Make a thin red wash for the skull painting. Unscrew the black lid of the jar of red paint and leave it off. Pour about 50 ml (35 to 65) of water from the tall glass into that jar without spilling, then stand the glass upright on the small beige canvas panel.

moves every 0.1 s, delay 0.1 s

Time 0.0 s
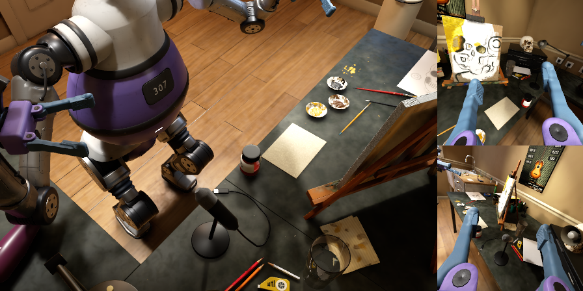C552 R441614351599507514514499401100e384690352 L556625463507507401410457490100e524689550

hold
R503493503501501502500 L498507495501500499500
R507483507503504506500 L495517488502500498500
R511473514504505510500 L492527482503500497500
R513467523504506511500 L490534477504501496500
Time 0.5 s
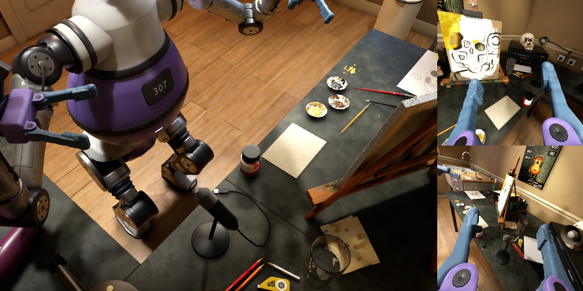C552 R444609353599513511511502401100e382684348 L555631459508509401410459489100e522691550

R513469527504506510500 L490535476505501496500
R511476529504505509500 L492532478504500496500
R510480529504504507500 L493529479504500496500
R511484531504504507500e499446493 L493530479504501496500
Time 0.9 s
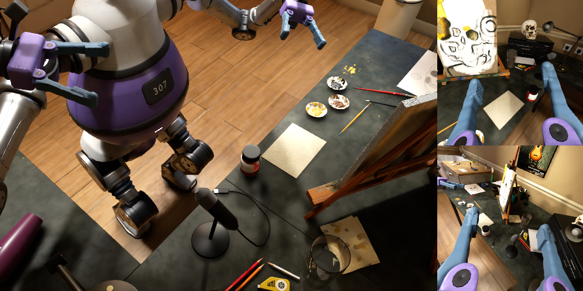C552 R449597365596529503501509400100e374656336 L551646449508515401407465488100e518696549

R514489534504504508500 L493531478504501496500
R516494538504505509500 L491533478505500496500
R520502542505506511500 L488537476505500496500
R523511542506507513500 L484540475505500495500e487514490
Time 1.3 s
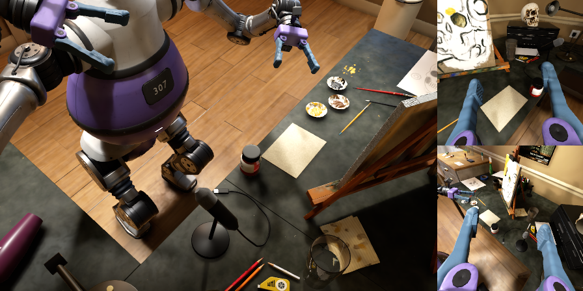C552 R457593383590544497489515402100e386627334 L546662437508522403405473486100e513701546

R525522537506508515500e539461509 L481540476506501495500e485515489
R526531529506508515500e530470510 L479540477506501495500e485513490
R526538520506507514500e521481508 L477539478506500494500
R526544513506506514500e518491506 L474539479507500493500
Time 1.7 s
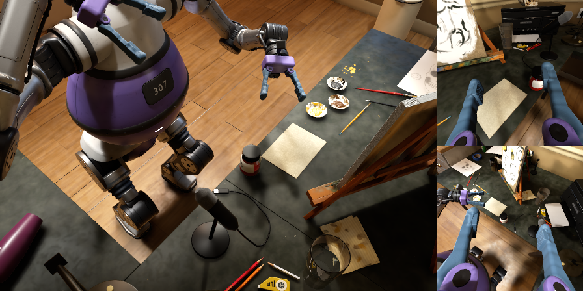C552 R468606397577564491473519406100e401613338 L537680426509530405403483485100e506707541

R523547507506506513500 L471538481507501493500
R522548503505506513500 L470536483507501494500
R523547501505506513500 L470534486507501494500
R524546500505507513500 L471529489506501495500
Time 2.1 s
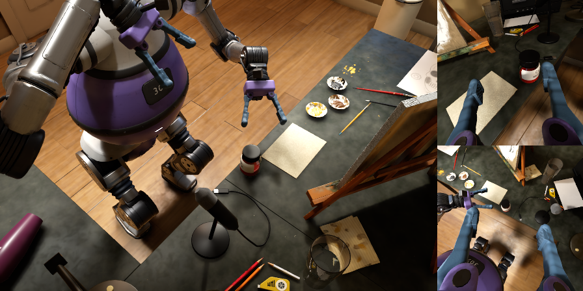C552 R477625399563577489461519410100e408615340 L526695419511538408401493485100e499711537

R527544500505507513500 L475523493505500496500
R530543500505507513500 L481516495504500497500
R531542500505507513500 L490508498
R531542499505507513500
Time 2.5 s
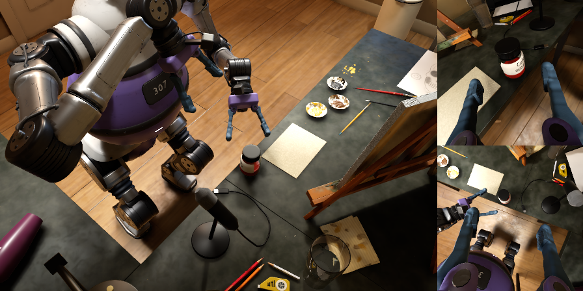C552 R490645399544589489447516416100e421622343 L516704416513544411401500485100e491715535

R530542499506507513500
R530541499506507512500
R531541500505506512500
R531541500505506513500
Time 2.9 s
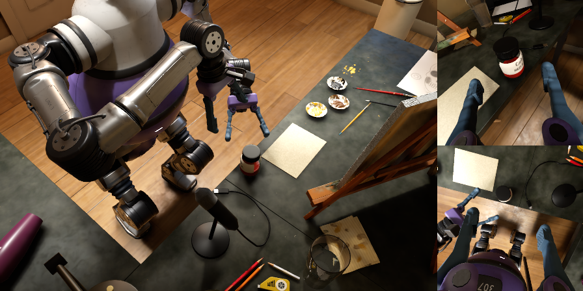C552 R503664399523597493436510424100e433630348 L516704416513544411401500485100e490715535

R529539500505507512500
R526534500504506510500
R522528500504505508500
R516520500503503506500
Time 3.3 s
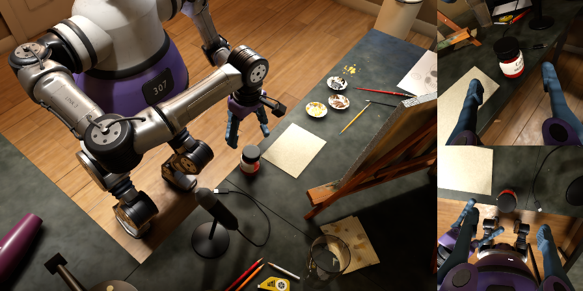C552 R516682400502600499427501432100e447638360 L516704416513544411401499485100e490715534

R508509500
R502502500
hold
R500500499500501500500
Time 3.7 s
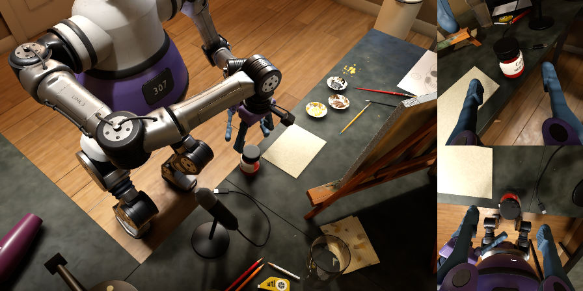C552 R518684400500600500426500432100e449639362 L516704416513544411401499485100e490715535

hold
hold
R501499501500517500470 L500506490499500499500
R501499501500535500500 L501512480
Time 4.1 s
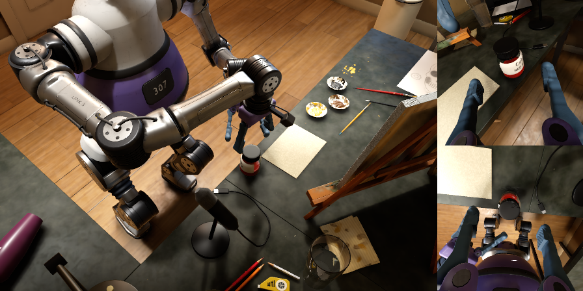C552 R518684400500600500419500441100e449639362 L516705414514543411401500485100e490715533

R500500500500540500500 L502515475498500499500
R500501499500540500500 L503515473497500499500
R500500500500541500500 L502513473497500500500
R500500500500538500500 L503511475497500500500
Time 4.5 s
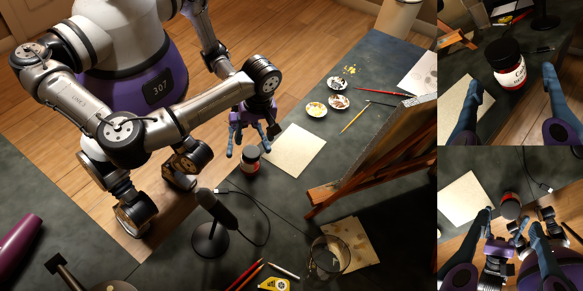C552 R519684400500600500400500500070e449640362 L517711402514540409401500485100e489717525

R500500500500523500500 L503509480
L502506486499500500500
L501503493499500500500
hold
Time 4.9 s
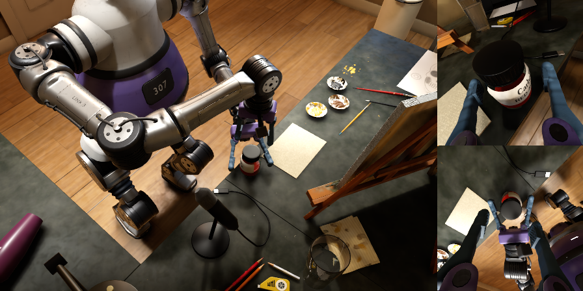C552 R519684399500600500402500521070e449640362 L519714396514538408401500485100e489717520

hold
R499512500 L500500501500500500460
R499524501 L500500500500500500460
R499530501 L500500500500500500460
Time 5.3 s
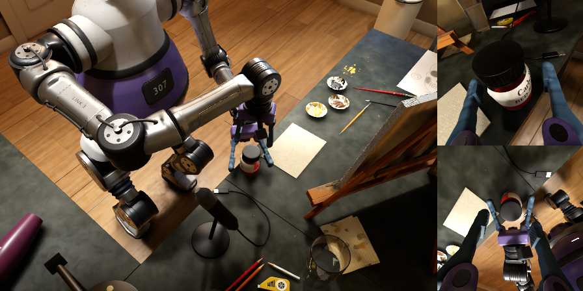C552 R518688400500600500402500520070e449641362 L519714396514537408401500485100e489717520

R499530501
R499525501500500499500 L500500500500500500460
R499518501 L500500500500500500460
R500509501 L500500500500500500460
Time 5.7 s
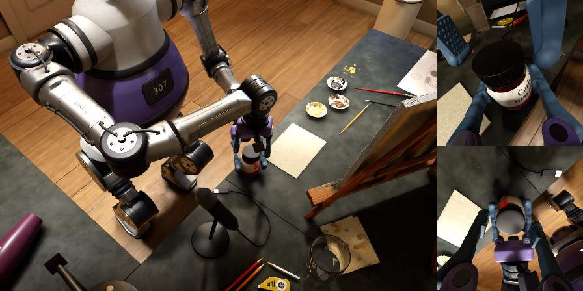C552 R518700400500600500402500520070e448647362 L519714396514538408401500485059e489717520

L500500500500500500490
R500500500 L500500500500500500490
L500500500500500500490
hold
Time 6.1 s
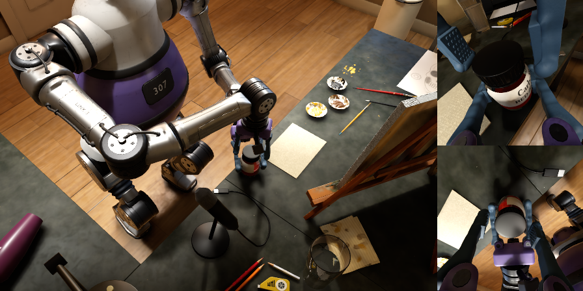C552 R518701400500600500402500520070e448649362 L519714396514538408401500485057e489717520

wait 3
R500500500500500500460
R500500500500500500460
R500500500500500500460
R500500500500500500460
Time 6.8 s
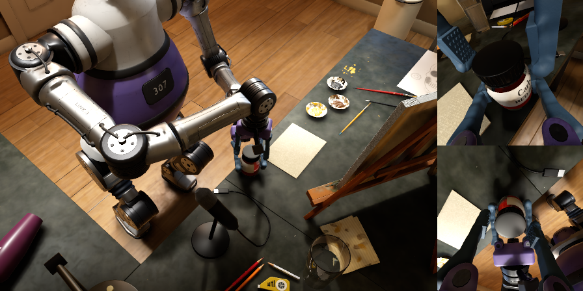C552 R518701400500600500402500520055e448649362 L519714396514538408401500485056e489717520

R500500500500500500460
R500500500500500500490
R500500500500500500490
R500500500500500500490
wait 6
R500500500500487500500
R500500500499472500500
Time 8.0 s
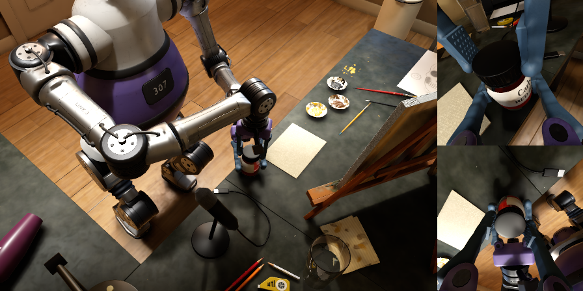C552 R518701400500600500402500518048e448649362 L519714396514538408401500485056e489718520

R500500500499460500500 L499500500
R500500500500452500500
R500500500500450500500
R500500500500450500500
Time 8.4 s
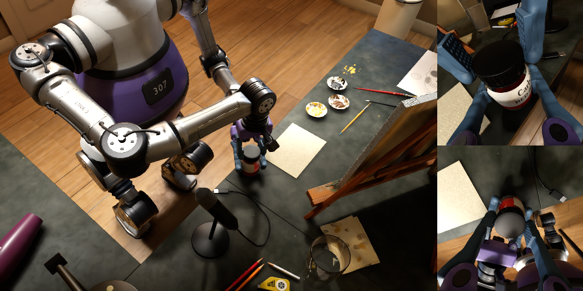C552 R518701400500600500406500465048e448647361 L519714396514537408401500485056e489718520

R501500500500450500500
R501500500500450500500
R501500500500450500500
R501500500500450499500
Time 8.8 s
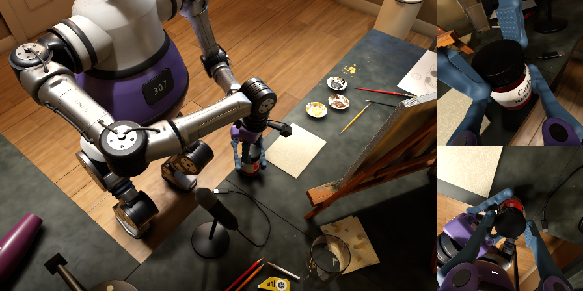C552 R518701400500600500457500410048e448646361 L519714396514537408401500485056e489717520

R501500500500451499500
R500499500499451500500
R500499500499450500500
R501499500500450500500
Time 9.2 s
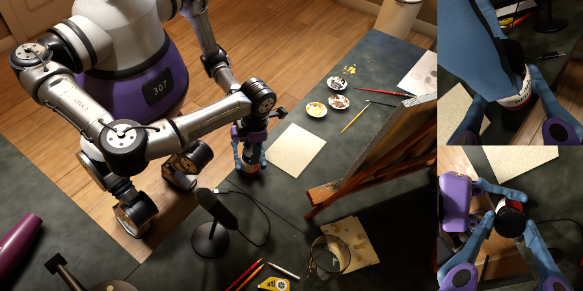C552 R518701400500600500541500409048e448644361 L519714396514537408401500485056e489717520

R501499500500450500500
R501499500500450499500
R501499500500450499500
R500499500500450500500
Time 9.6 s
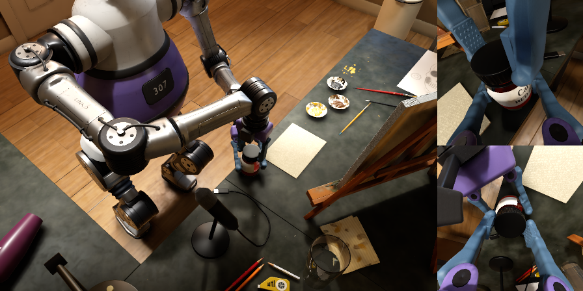C552 R518701400500600500589500454048e448644361 L519714396514537408401500485056e489717520

R501499500500451500500
R501499501500451500500
R500499500500450499500
R500499501500450499500
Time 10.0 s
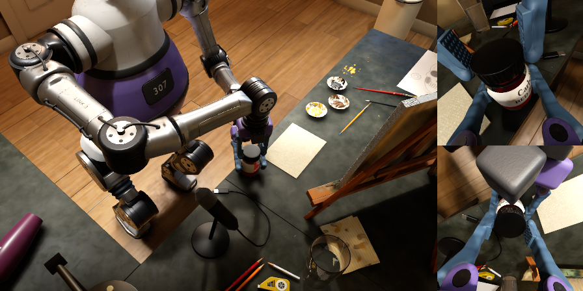C552 R518700400500600500593500537048e448642361 L519714396514537408401500485056e489717520

R500499500500450500500
R501499500500450500500
R501499500500450500500
R500499500500450500500
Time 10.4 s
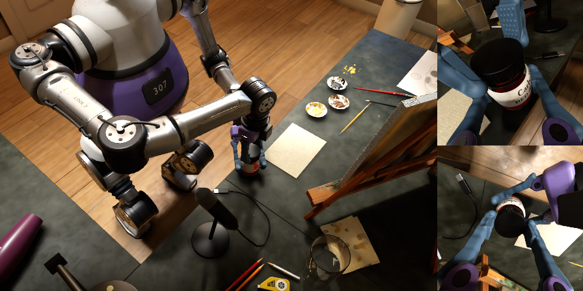C552 R518700400500600500540500591048e448642361 L519714396514538408401500485056e489717520

R500499500500450500500
R500499500500454500500
R500498500500472500500
R500495500
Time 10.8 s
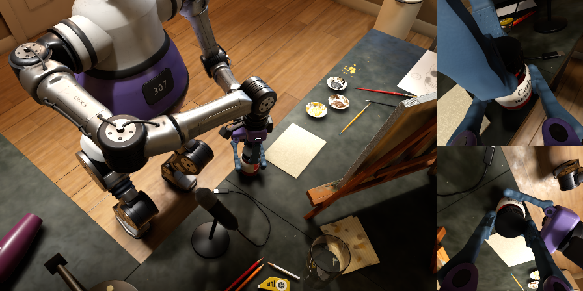C552 R518700400500600500472500596048e448641361 L518714396514538408401500485056e489717520

R500492500500499500500
R500490500
R500488500
R500489500
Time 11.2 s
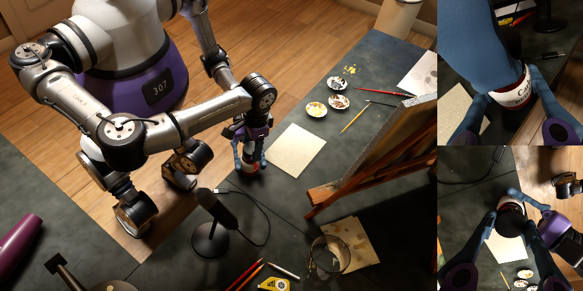C552 R518696400500600500469500595048e448639361 L518714396514538408401500485056e489717520

R500493500
hold
hold
hold
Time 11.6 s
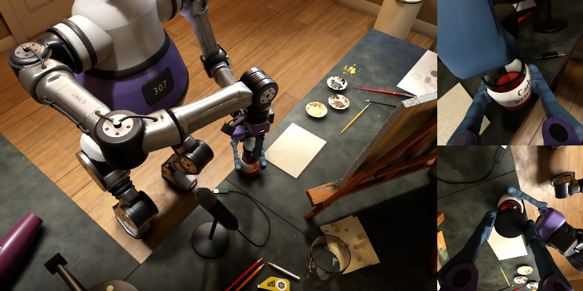C552 R518693400500600500469500595048e448638361 L518714396514538408401500485056e489717520

R505499493500505500500
R512498485500510500500
R517499480500513500500
R519501477500515500500
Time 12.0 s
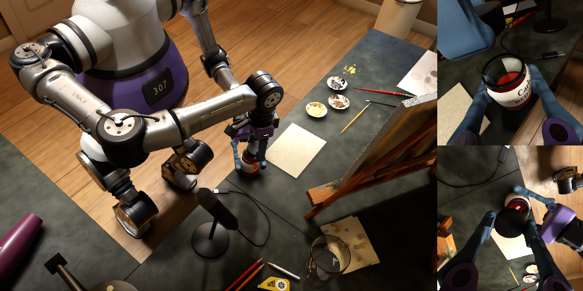C552 R522693396500600500479500598048e449638362 L518714396514538408401500485056e489717520

R519506477500517499500
R518512479499518499500
R516520480499518499500
R515526481499518499500
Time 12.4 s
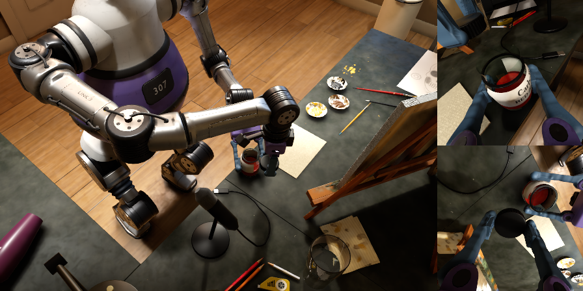C552 R531698385500600500509500600048e453640367 L518714396514537408401500485056e489717520

R513532484500517500500
R511534487500516500500
R508532490499512499500
R506528494499508499500
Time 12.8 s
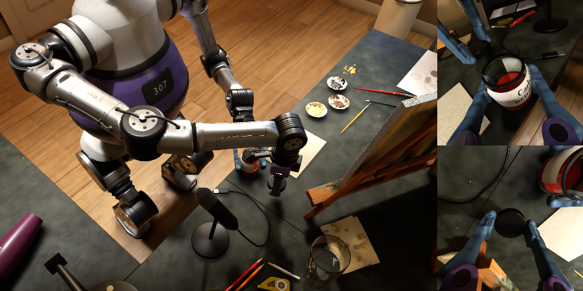C552 R536712379500600500532500595048e456648373 L518714396514538408401500485056e489717520

R503522497
R501516499
R500509500
hold
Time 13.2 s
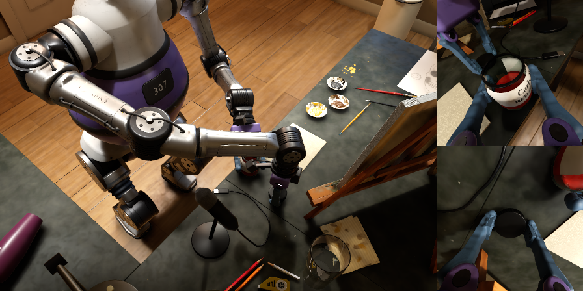C552 R537720378500600500535500594048e457651376 L518714396514538408401500485056e489717520

hold
R500501500500500500540 L500500500500500500533
R500501500500500500540
R500501500500500500540
R500501500500500500540
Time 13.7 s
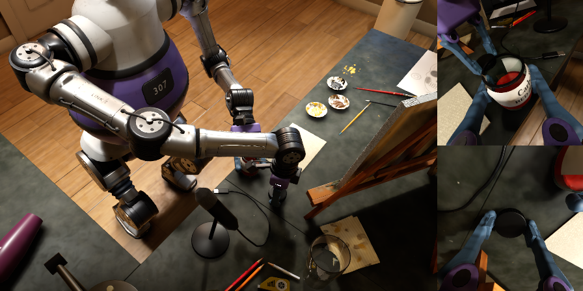C552 R536720378500600500535500594057e457651376 L518714396514538408401500485063e489717520

R500500500500500500531
hold
hold
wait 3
R500498500500504500500 L499497506
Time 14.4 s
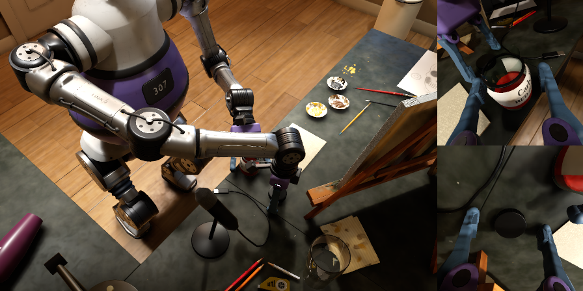C552 R536720378500600500535500594100e457651376 L518714396514538408401500485090e489717520

R500495500500511500500 L498492518
R500489501500523500500 L498487530
R500482501500537500500 L500484539
R500474500501546500500 L504482543502500500500
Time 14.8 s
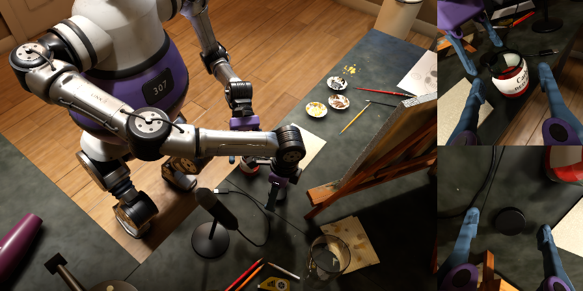C552 R536717378500600500552500586100e457650375 L518711403514538408401500485090e489717527

R500465500501550500500 L511482544504500500500
R499463500500552500500 L518483544504500501500
R498466501500552500500 L523484543504500501500
R497471501500552500500 L525485542505500501500
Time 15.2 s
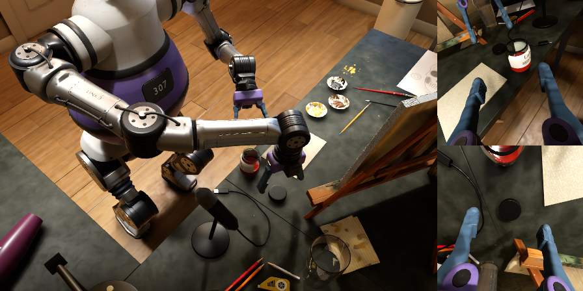C552 R536703378501600500596499527100e456643372 L522703423514542410401500485090e494711544

R496476501501553501500 L527485541505500500500
R496482501501553500500 L526484542504500500500
R496487500500552500500 L523482543504500501500
R498491496500552500500 L518481542504500501500
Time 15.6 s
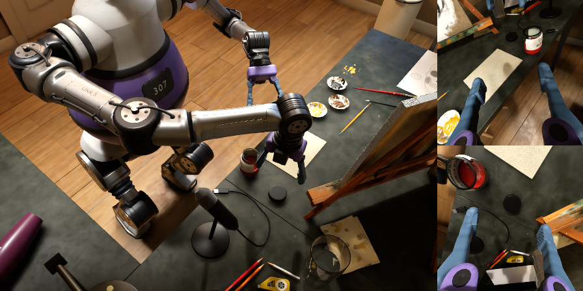C552 R535691379501600500580500440100e454637369 L534695445513548414401500485090e503694566

R500495490500552500500 L514481540504500500500
R503497483500552500500 L510483536504500500500
R506499476500552500500 L506486529503500501500
R508502471498551499500 L504491519502500501500
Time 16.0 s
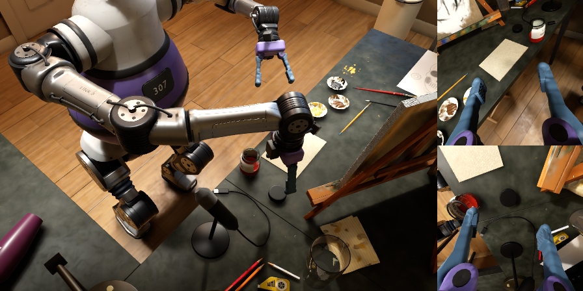C552 R535689374500600500522500403100e455636370 L538688460513553416401501485090e502683577

R510505467493550498500 L502496508501500500500
R511506466489548495500
R510505469485545492500
R509504472482542488500
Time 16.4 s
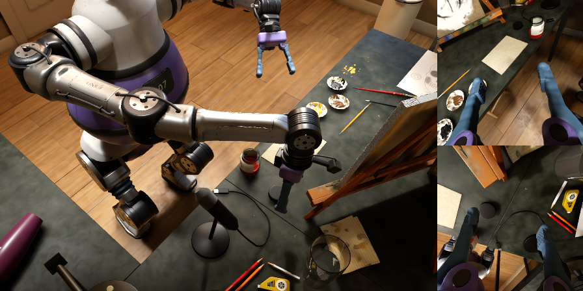C552 R539691360501600491447493415100e459636377 L539685465512555417401500485090e500682579

R509503474480538485500
R508502476480530483500
R508502479481520483500
R507501481481511485500
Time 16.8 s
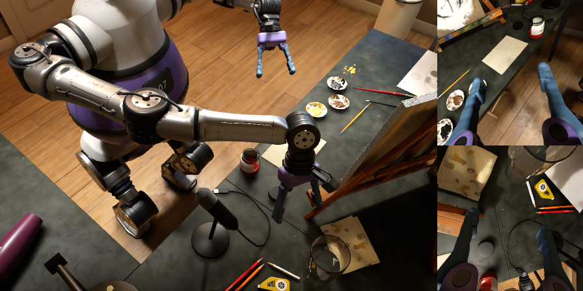C552 R543692349509591460408492461100e458637375 L539685465512555417401500485090e500682579

R506501483481502489500
R505500485480496491500
R505500487479493492500
R504500490481493493500
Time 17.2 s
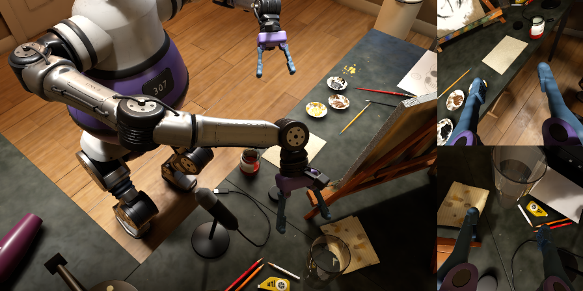C552 R546692340524570433406500466100e455636370 L539685465512555417401500485090e500682579

R504500492484494494500
R503499494488495495500
R501500496492497497500
R500500498495498498500
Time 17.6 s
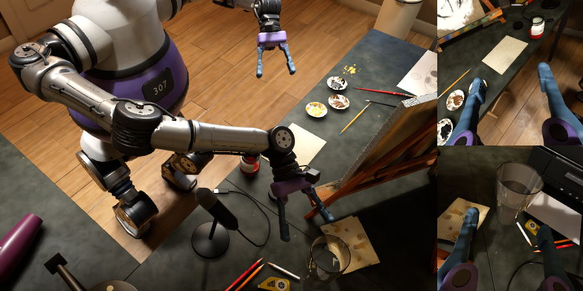C552 R548692337535552422409500459100e454637368 L539685465512555417401500485090e500682579

hold
R500500500500500500500
hold
hold
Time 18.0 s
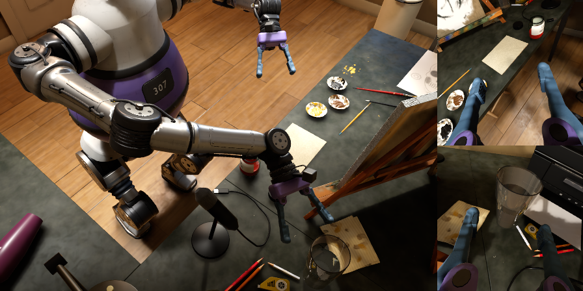C552 R548692337538548421410500457100e453637368 L539685465512555417401500485090e500682579

R504506490
R508513480
R510517475500498501500
R511517474500497500500
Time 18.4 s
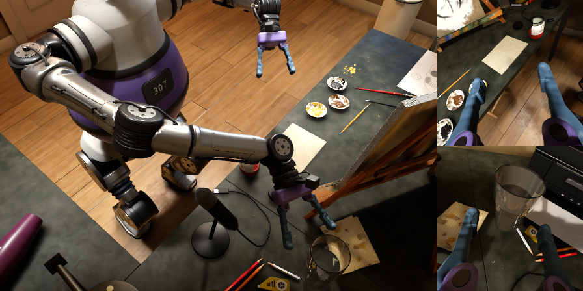C552 R550696331537548421410500457100e455642370 L539685465512555417401500485090e500682579

R512516475500496500500
R511514477499495500500
R509511482500496499500
R506507488500497499500
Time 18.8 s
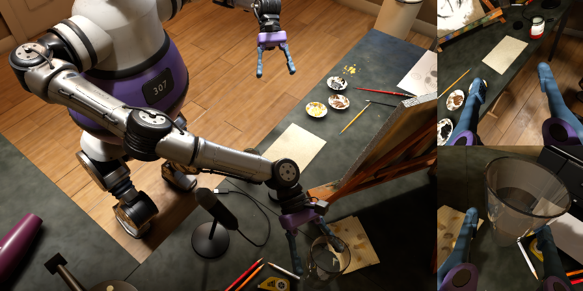C552 R555702321541548423412499453100e457650375 L539685465512555417401500485090e500682579

R503503494
hold
R501500499
hold
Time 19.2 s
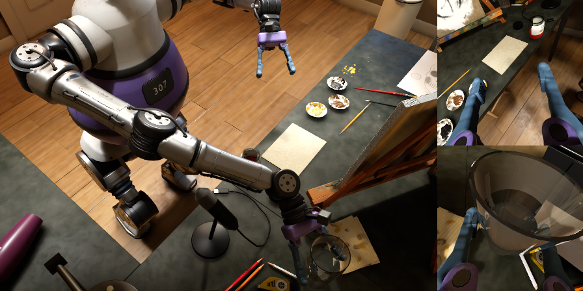C552 R556704318543548424413500450100e458654378 L539685465512555417401500485090e500682579

hold
R500500500500500500460
R500500500500500500460
R500500500500500500460
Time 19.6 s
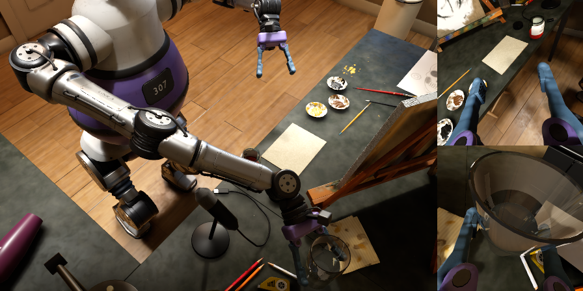C552 R557704318543548424413500450099e458654379 L539685465512555417401500485090e500682579

hold
R500500500500500500460
R500500500500500500490
R500500500500500501490
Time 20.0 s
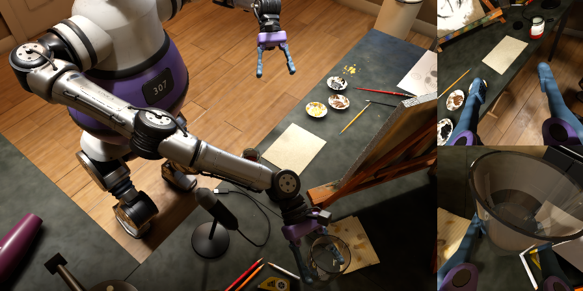C552 R556704318543548424413500451076e458654379 L539685465512555417401500485090e500682579

R500500500500500500490
R500500500500500500500
hold
hold
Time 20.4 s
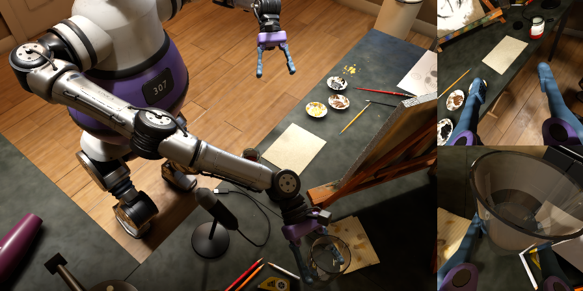C552 R556704318543548424413500451076e458654379 L539685465512555417401500485090e500682579

hold
hold
R500491500
R500481501500499500500
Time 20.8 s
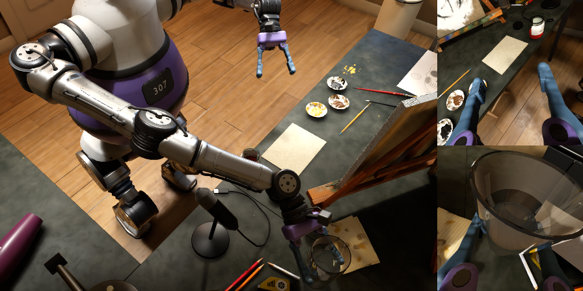C552 R556704318543548424413500451076e458654379 L539685465512555417401500485090e500682579

R499469501
R498465507500498500500
R496469521498495502500
R492478535497492503500
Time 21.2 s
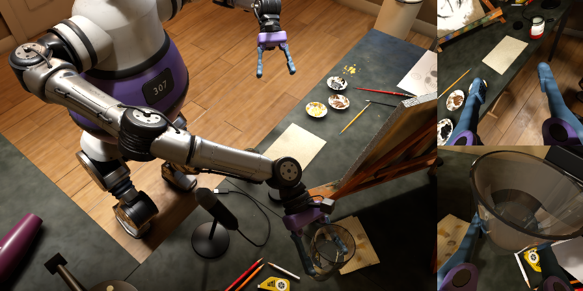C552 R556692321545548425415499448076e455644371 L539685465512555417401500485090e500682579

R485490543496491504500
R480499545495490505500 L500500501
R474502544496491505500
R469502541497492505500
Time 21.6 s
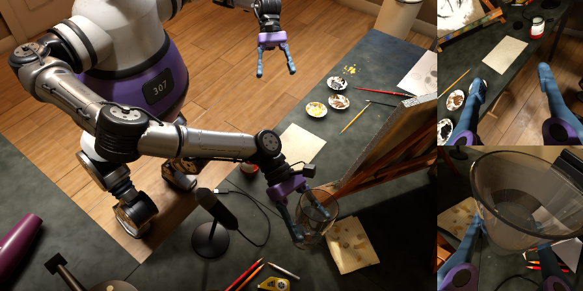C552 R548690340553546429424490436076e448633362 L539685465512555417401500485090e500682579

R465501538496492505500
R463501536496493504500e488486491
R463501536497493504500e490485494
R463501536496492505500e491487495
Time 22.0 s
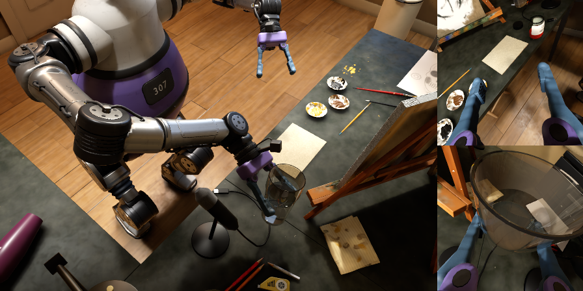C552 R530691358559546434434481427076e441625355 L539686465512555417401500485090e500682579

R462501535496493504500e494491497
R462502535497493503500e497492500
R463505534497492504500
R466507531495492506500
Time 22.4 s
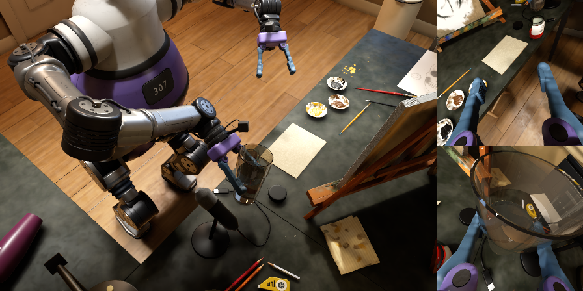C552 R513692374564547439445473421076e438621354 L539686465512555417401500485090e500682579

R479504518491495508500
R493501506487498510500
R499500501486500510500e518493519
R499500500487500509500
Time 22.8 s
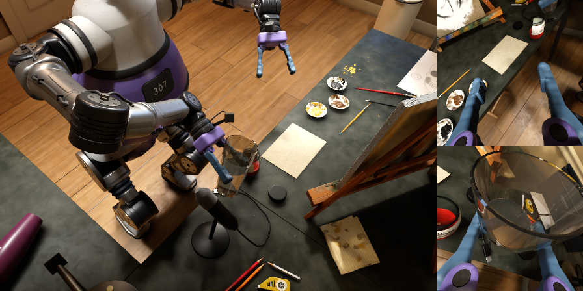C552 R507694378561544434454453425076e444620359 L539686465512555417401500485090e500682579

R499500499488500508500
R499500499490500507500
R499500500493500505500
R499500500495500504500
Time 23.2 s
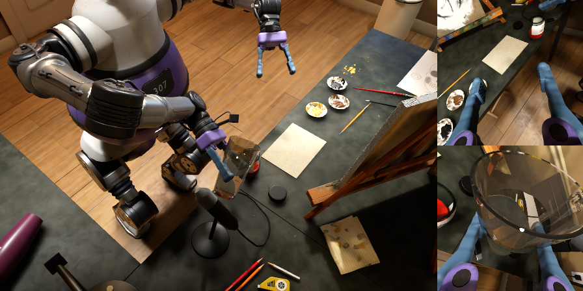C552 R507695378557540428459437434076e448619365 L539685465512555417401500485090e500682579

R499500500497500502500
hold
hold
hold
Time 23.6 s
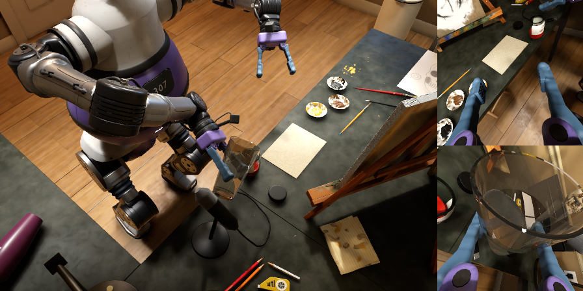C552 R507695377556539427461435435075e449619365 L539685465512555417401500485090e500682579

hold
hold
R501500502495500503500
R501502503491500506500
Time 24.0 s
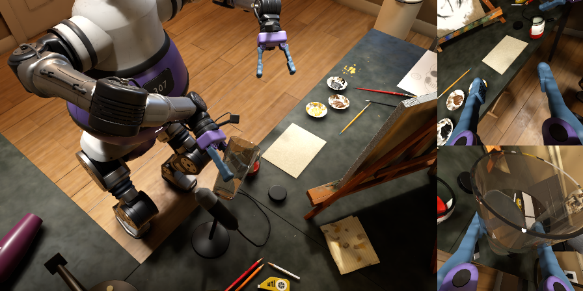C552 R507695377556538426461434436075e449619365 L539685465512555417401500485090e500682579

R501504504490500507500
R501504503491500506500
R501503502491500506500
R501500501491500507500
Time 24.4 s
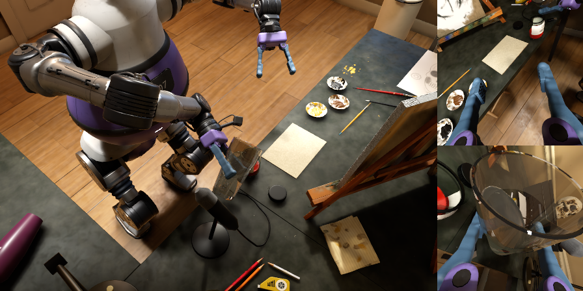C552 R507697379552532421468422447075e454621371 L539685465512555417401500485090e500682579

R501497502491500507500
R500494501491500506500
R499493500492500505500
R499495499494500504500
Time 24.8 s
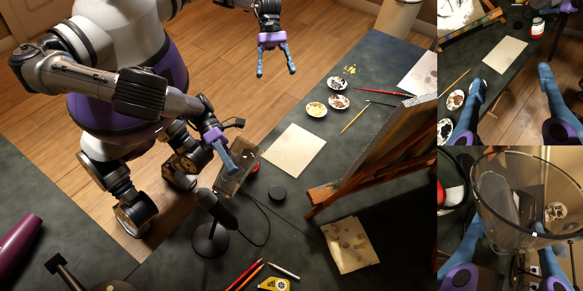C552 R508696379550526417476412459076e457622377 L539685465512555417401500485090e500682579

R499497499496500502500
R499498500498500501500
R500498500499500501500
R500498500499500501500
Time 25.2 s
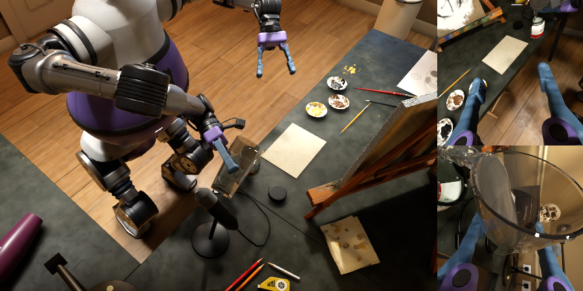C552 R507695379549523416479409463075e458621379 L539685465512555417401500485090e500682579

hold
R500498501499500501500
hold
R499498500499500500500
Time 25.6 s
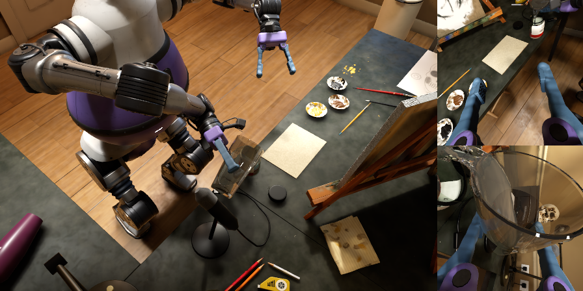C552 R507695379548522415480409465075e458621379 L539686465512555417401500485090e500682579

R499498500499500500500
R500498500499500501500
R500498500499500501500
R500499500499500501500
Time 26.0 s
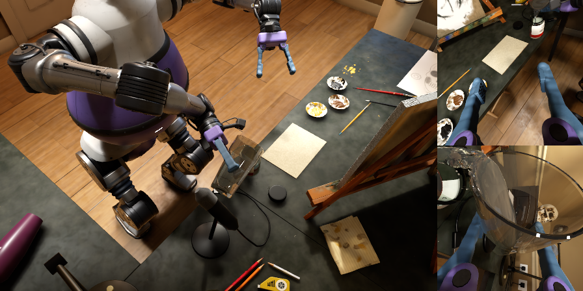C552 R507694378548522415481408466075e458621379 L539685465512555417401500485090e500682579

R499499500498500501500
hold
R500498501
hold
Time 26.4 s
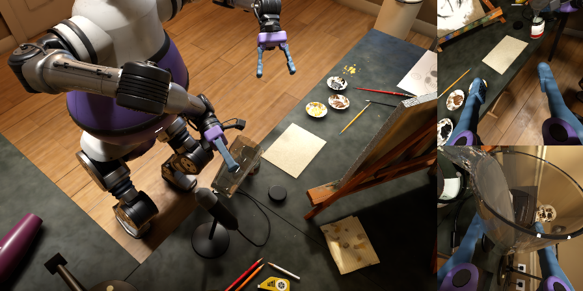C552 R507694378548521415482407467075e459621380 L539686465512555417401500485090e500682579

R500501501504500497500
R501505501509500493500
R501507501513500491500e494502489
R500507501514500490500
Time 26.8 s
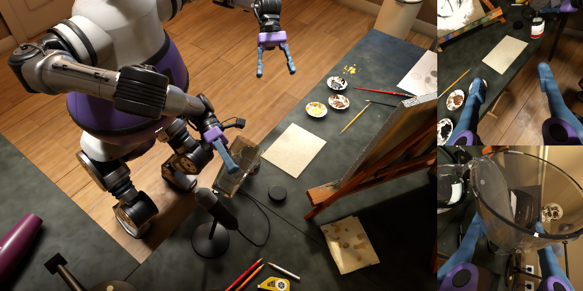C552 R508696379549526417476412459075e458621378 L539685465512555417401500485090e500682579

R498500499514500490500
R497494497514500490500
R498490497514500489500
R499491499514500490500
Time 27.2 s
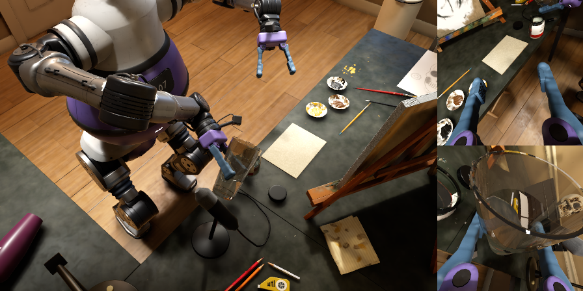C552 R507695378555537425462431438075e451620367 L539685465512555417401500485090e500682579

R500493500514500490500
R500494501513500490500
R500495501512499492500e486497487
R501495502511499492500
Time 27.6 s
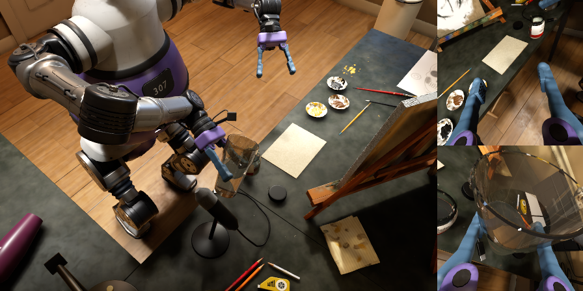C552 R507693378561544434454452425075e444619360 L539685465512555417401500485090e500682579

R501496502510500493500
R501497502508500494500
R501498502506500496500
R501498501504500497500
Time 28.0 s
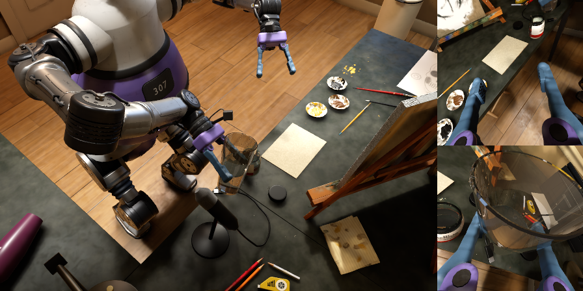C552 R508692379565546440450467420075e440620355 L539685465512555417401500485090e500682579

hold
hold
R499499501
hold
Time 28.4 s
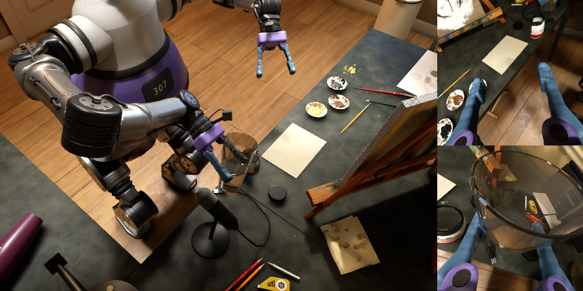C552 R508692379566546441450468419075e439620355 L539686465512555417401500485090e500682579

hold
hold
hold
hold
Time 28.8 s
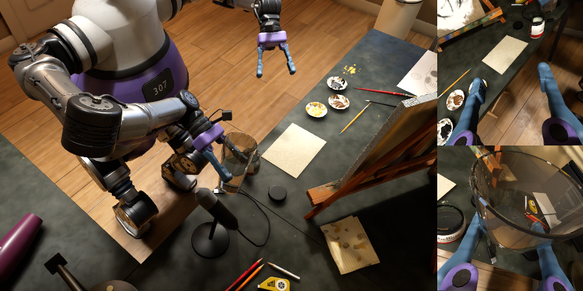C552 R508692379566546441450468419075e439620355 L539685465512555417401500485090e500682579

hold
hold
hold
hold
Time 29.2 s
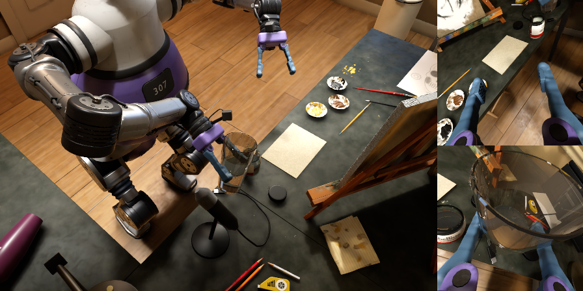C552 R508692379566546441450468419075e439620355 L539685465512555417401500485090e500682579

hold
hold
hold
hold
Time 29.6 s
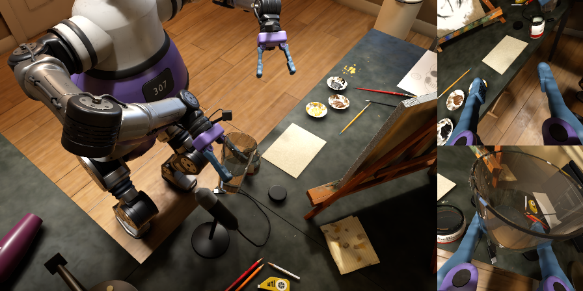C552 R508692379566546441450468419075e439620355 L539685465512555417401500485090e500682579

hold
hold
hold
hold
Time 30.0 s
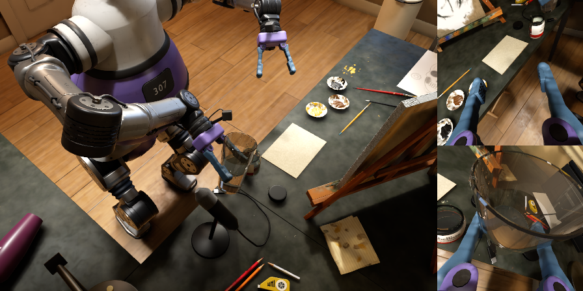C552 R508692379566546441450468419075e439620355 L539685465512555417401500485090e500682579

hold
hold
hold
hold
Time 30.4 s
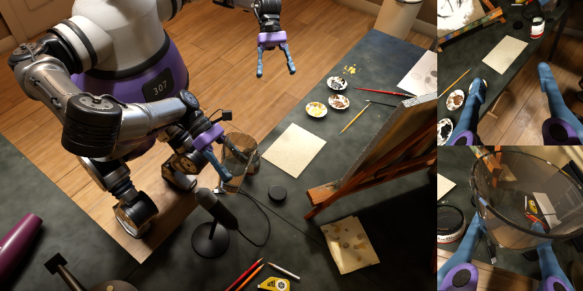C552 R508692379566546441450468419075e439620355 L539685465512555417401500485090e500682579

hold
R508496500501500499500
R518492499502499499500
R525489499503498499500e501494503
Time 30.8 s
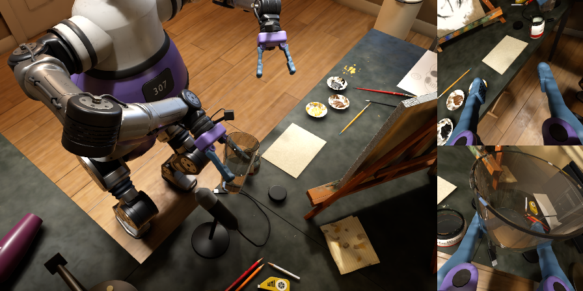C552 R512690379566547442450470419075e439620355 L539685465512555417401500485090e500682579

R531488500504497498500e502495503
R538488506505496496500e506500505
R542490514506495496500e512503510
R542495525507495496500e518507515
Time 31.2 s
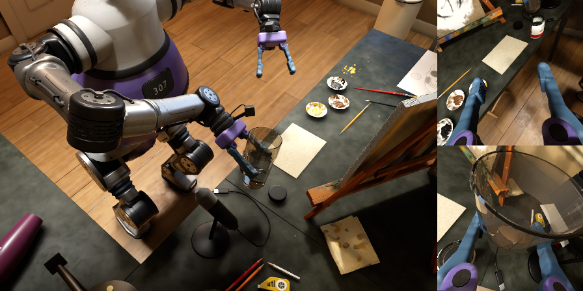C552 R528686382571548449453479414075e442619358 L539686465512555417401500485090e500682579

R539499533507495496500e522511519
R535503539506495496500e524513523
R531507543506495496500e524516525
R528509544505496497500e524518528
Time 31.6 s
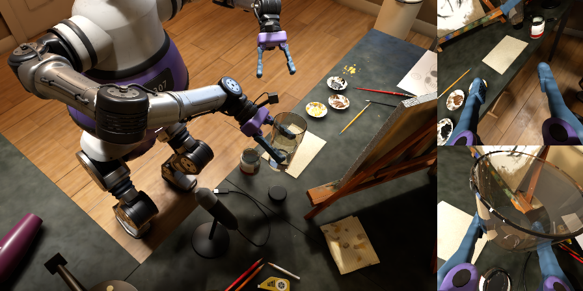C552 R543687396576549458458489410075e450623365 L539686465512555417401500485090e500682579

R526511543505496497500e521520527
R524514539505495497500e517521524
R520517532505496497500e514520522
R512520522504497498500e510519516
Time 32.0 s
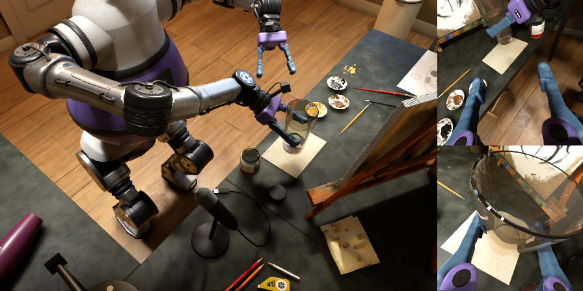C552 R555695415581549467463498407075e460634380 L539685465512555417401500485090e500682579

R506522513e505518510
R502519506e504514508
R500513502e501508503
R499505500e500504500
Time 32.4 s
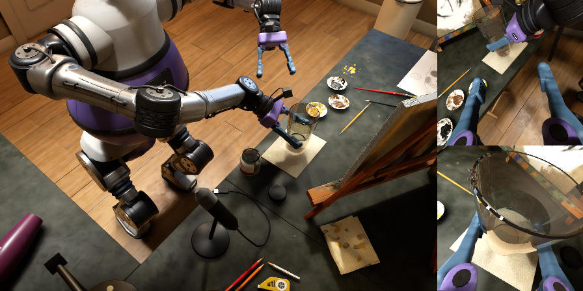C552 R557702418582549469465500406075e462640383 L539686465512555417401500485090e500682579

Re500501500 Le500498501
R499500500500500500500
hold
hold
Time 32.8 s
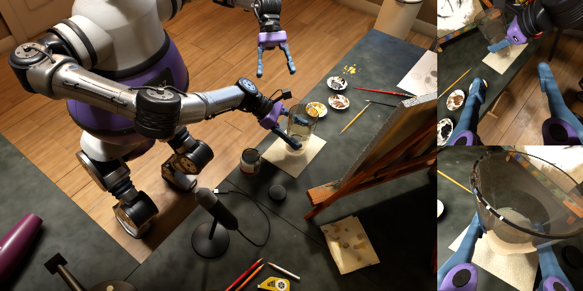C552 R557703418582548469465500406075e462641383 L539685465512555417401500485090e500681579

R500500500500500500524
hold
hold
hold
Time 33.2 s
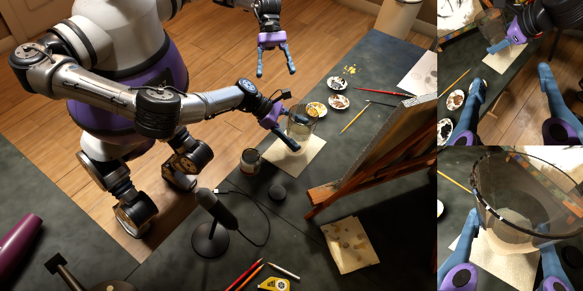C552 R557703418582548469465500406100e462641383 L539685465512555417401500485090e500681579

hold
hold
R499500500
R493496503
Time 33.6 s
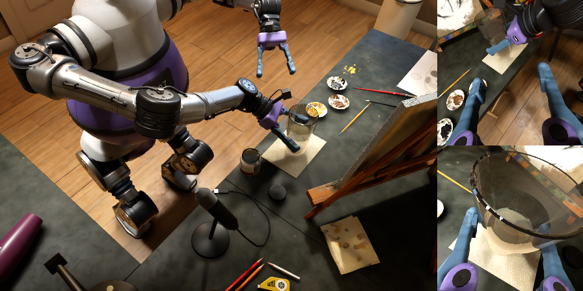C552 R556703418582548469465500406100e462641383 L539685465512555417401500485090e500681579

R486491506
R479486508
R475482509
R472475511e496480493
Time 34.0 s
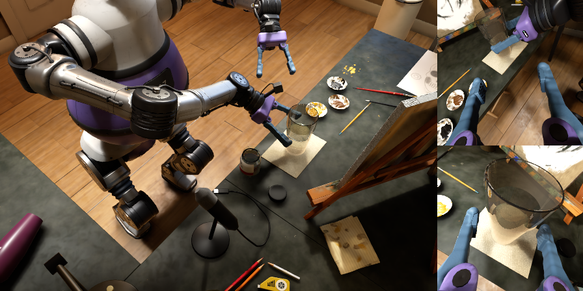C552 R548697422582548470465500406100e460637379 L539685465512555417401500485090e500682579

R471470512e495476493
R473469511e495476495
R477471509
R482474507
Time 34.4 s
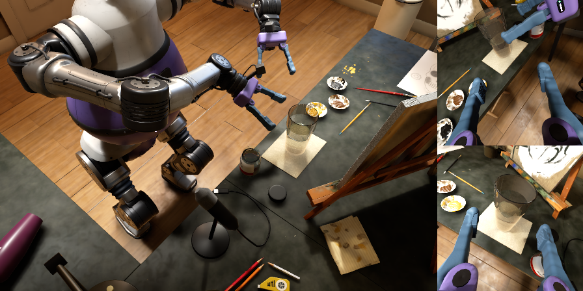C552 R537686426582548470465500406100e459629377 L539686465512555417401500485090e500681579

R487479505
R494488503
R499497501
hold
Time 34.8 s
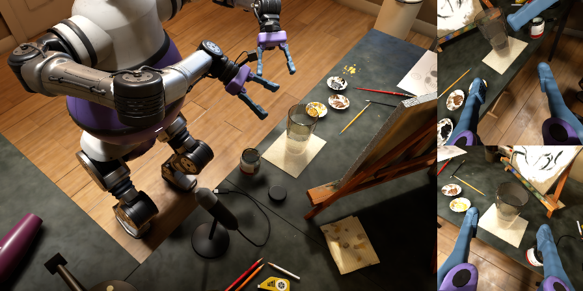C552 R532678428582548469465500406100e457623376 L539685465512555417401500485090e500681579

hold
hold
hold
hold
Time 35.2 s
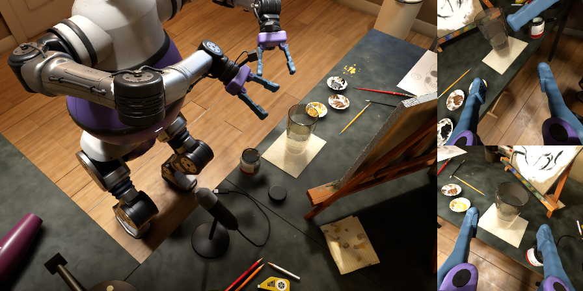C552 R532678428582548469465500406100e457623376 L539685465512555417401500485090e500681579

hold
hold
hold
hold
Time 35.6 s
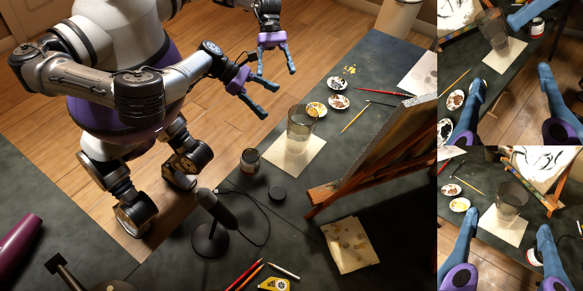C552 R532678428582548469465500406100e457623376 L539685465512555417401500485090e500681579

hold
hold
hold
hold
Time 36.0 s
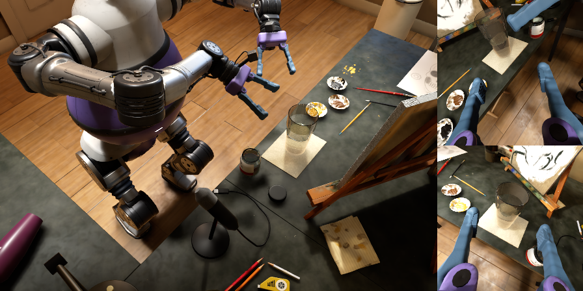C552 R532678428582548469465500406100e457623376 L539685465512555417401500485090e500681579

hold
hold
hold
hold
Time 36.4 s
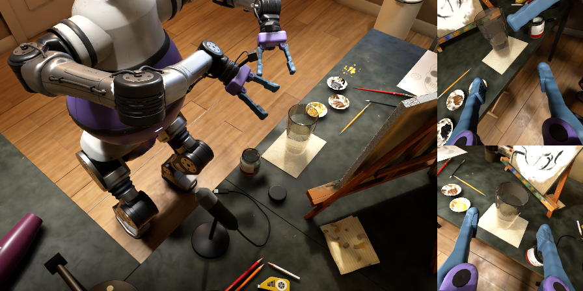C552 R532678428582548469465500406100e457623376 L539685465512555417401500485090e500681579

done
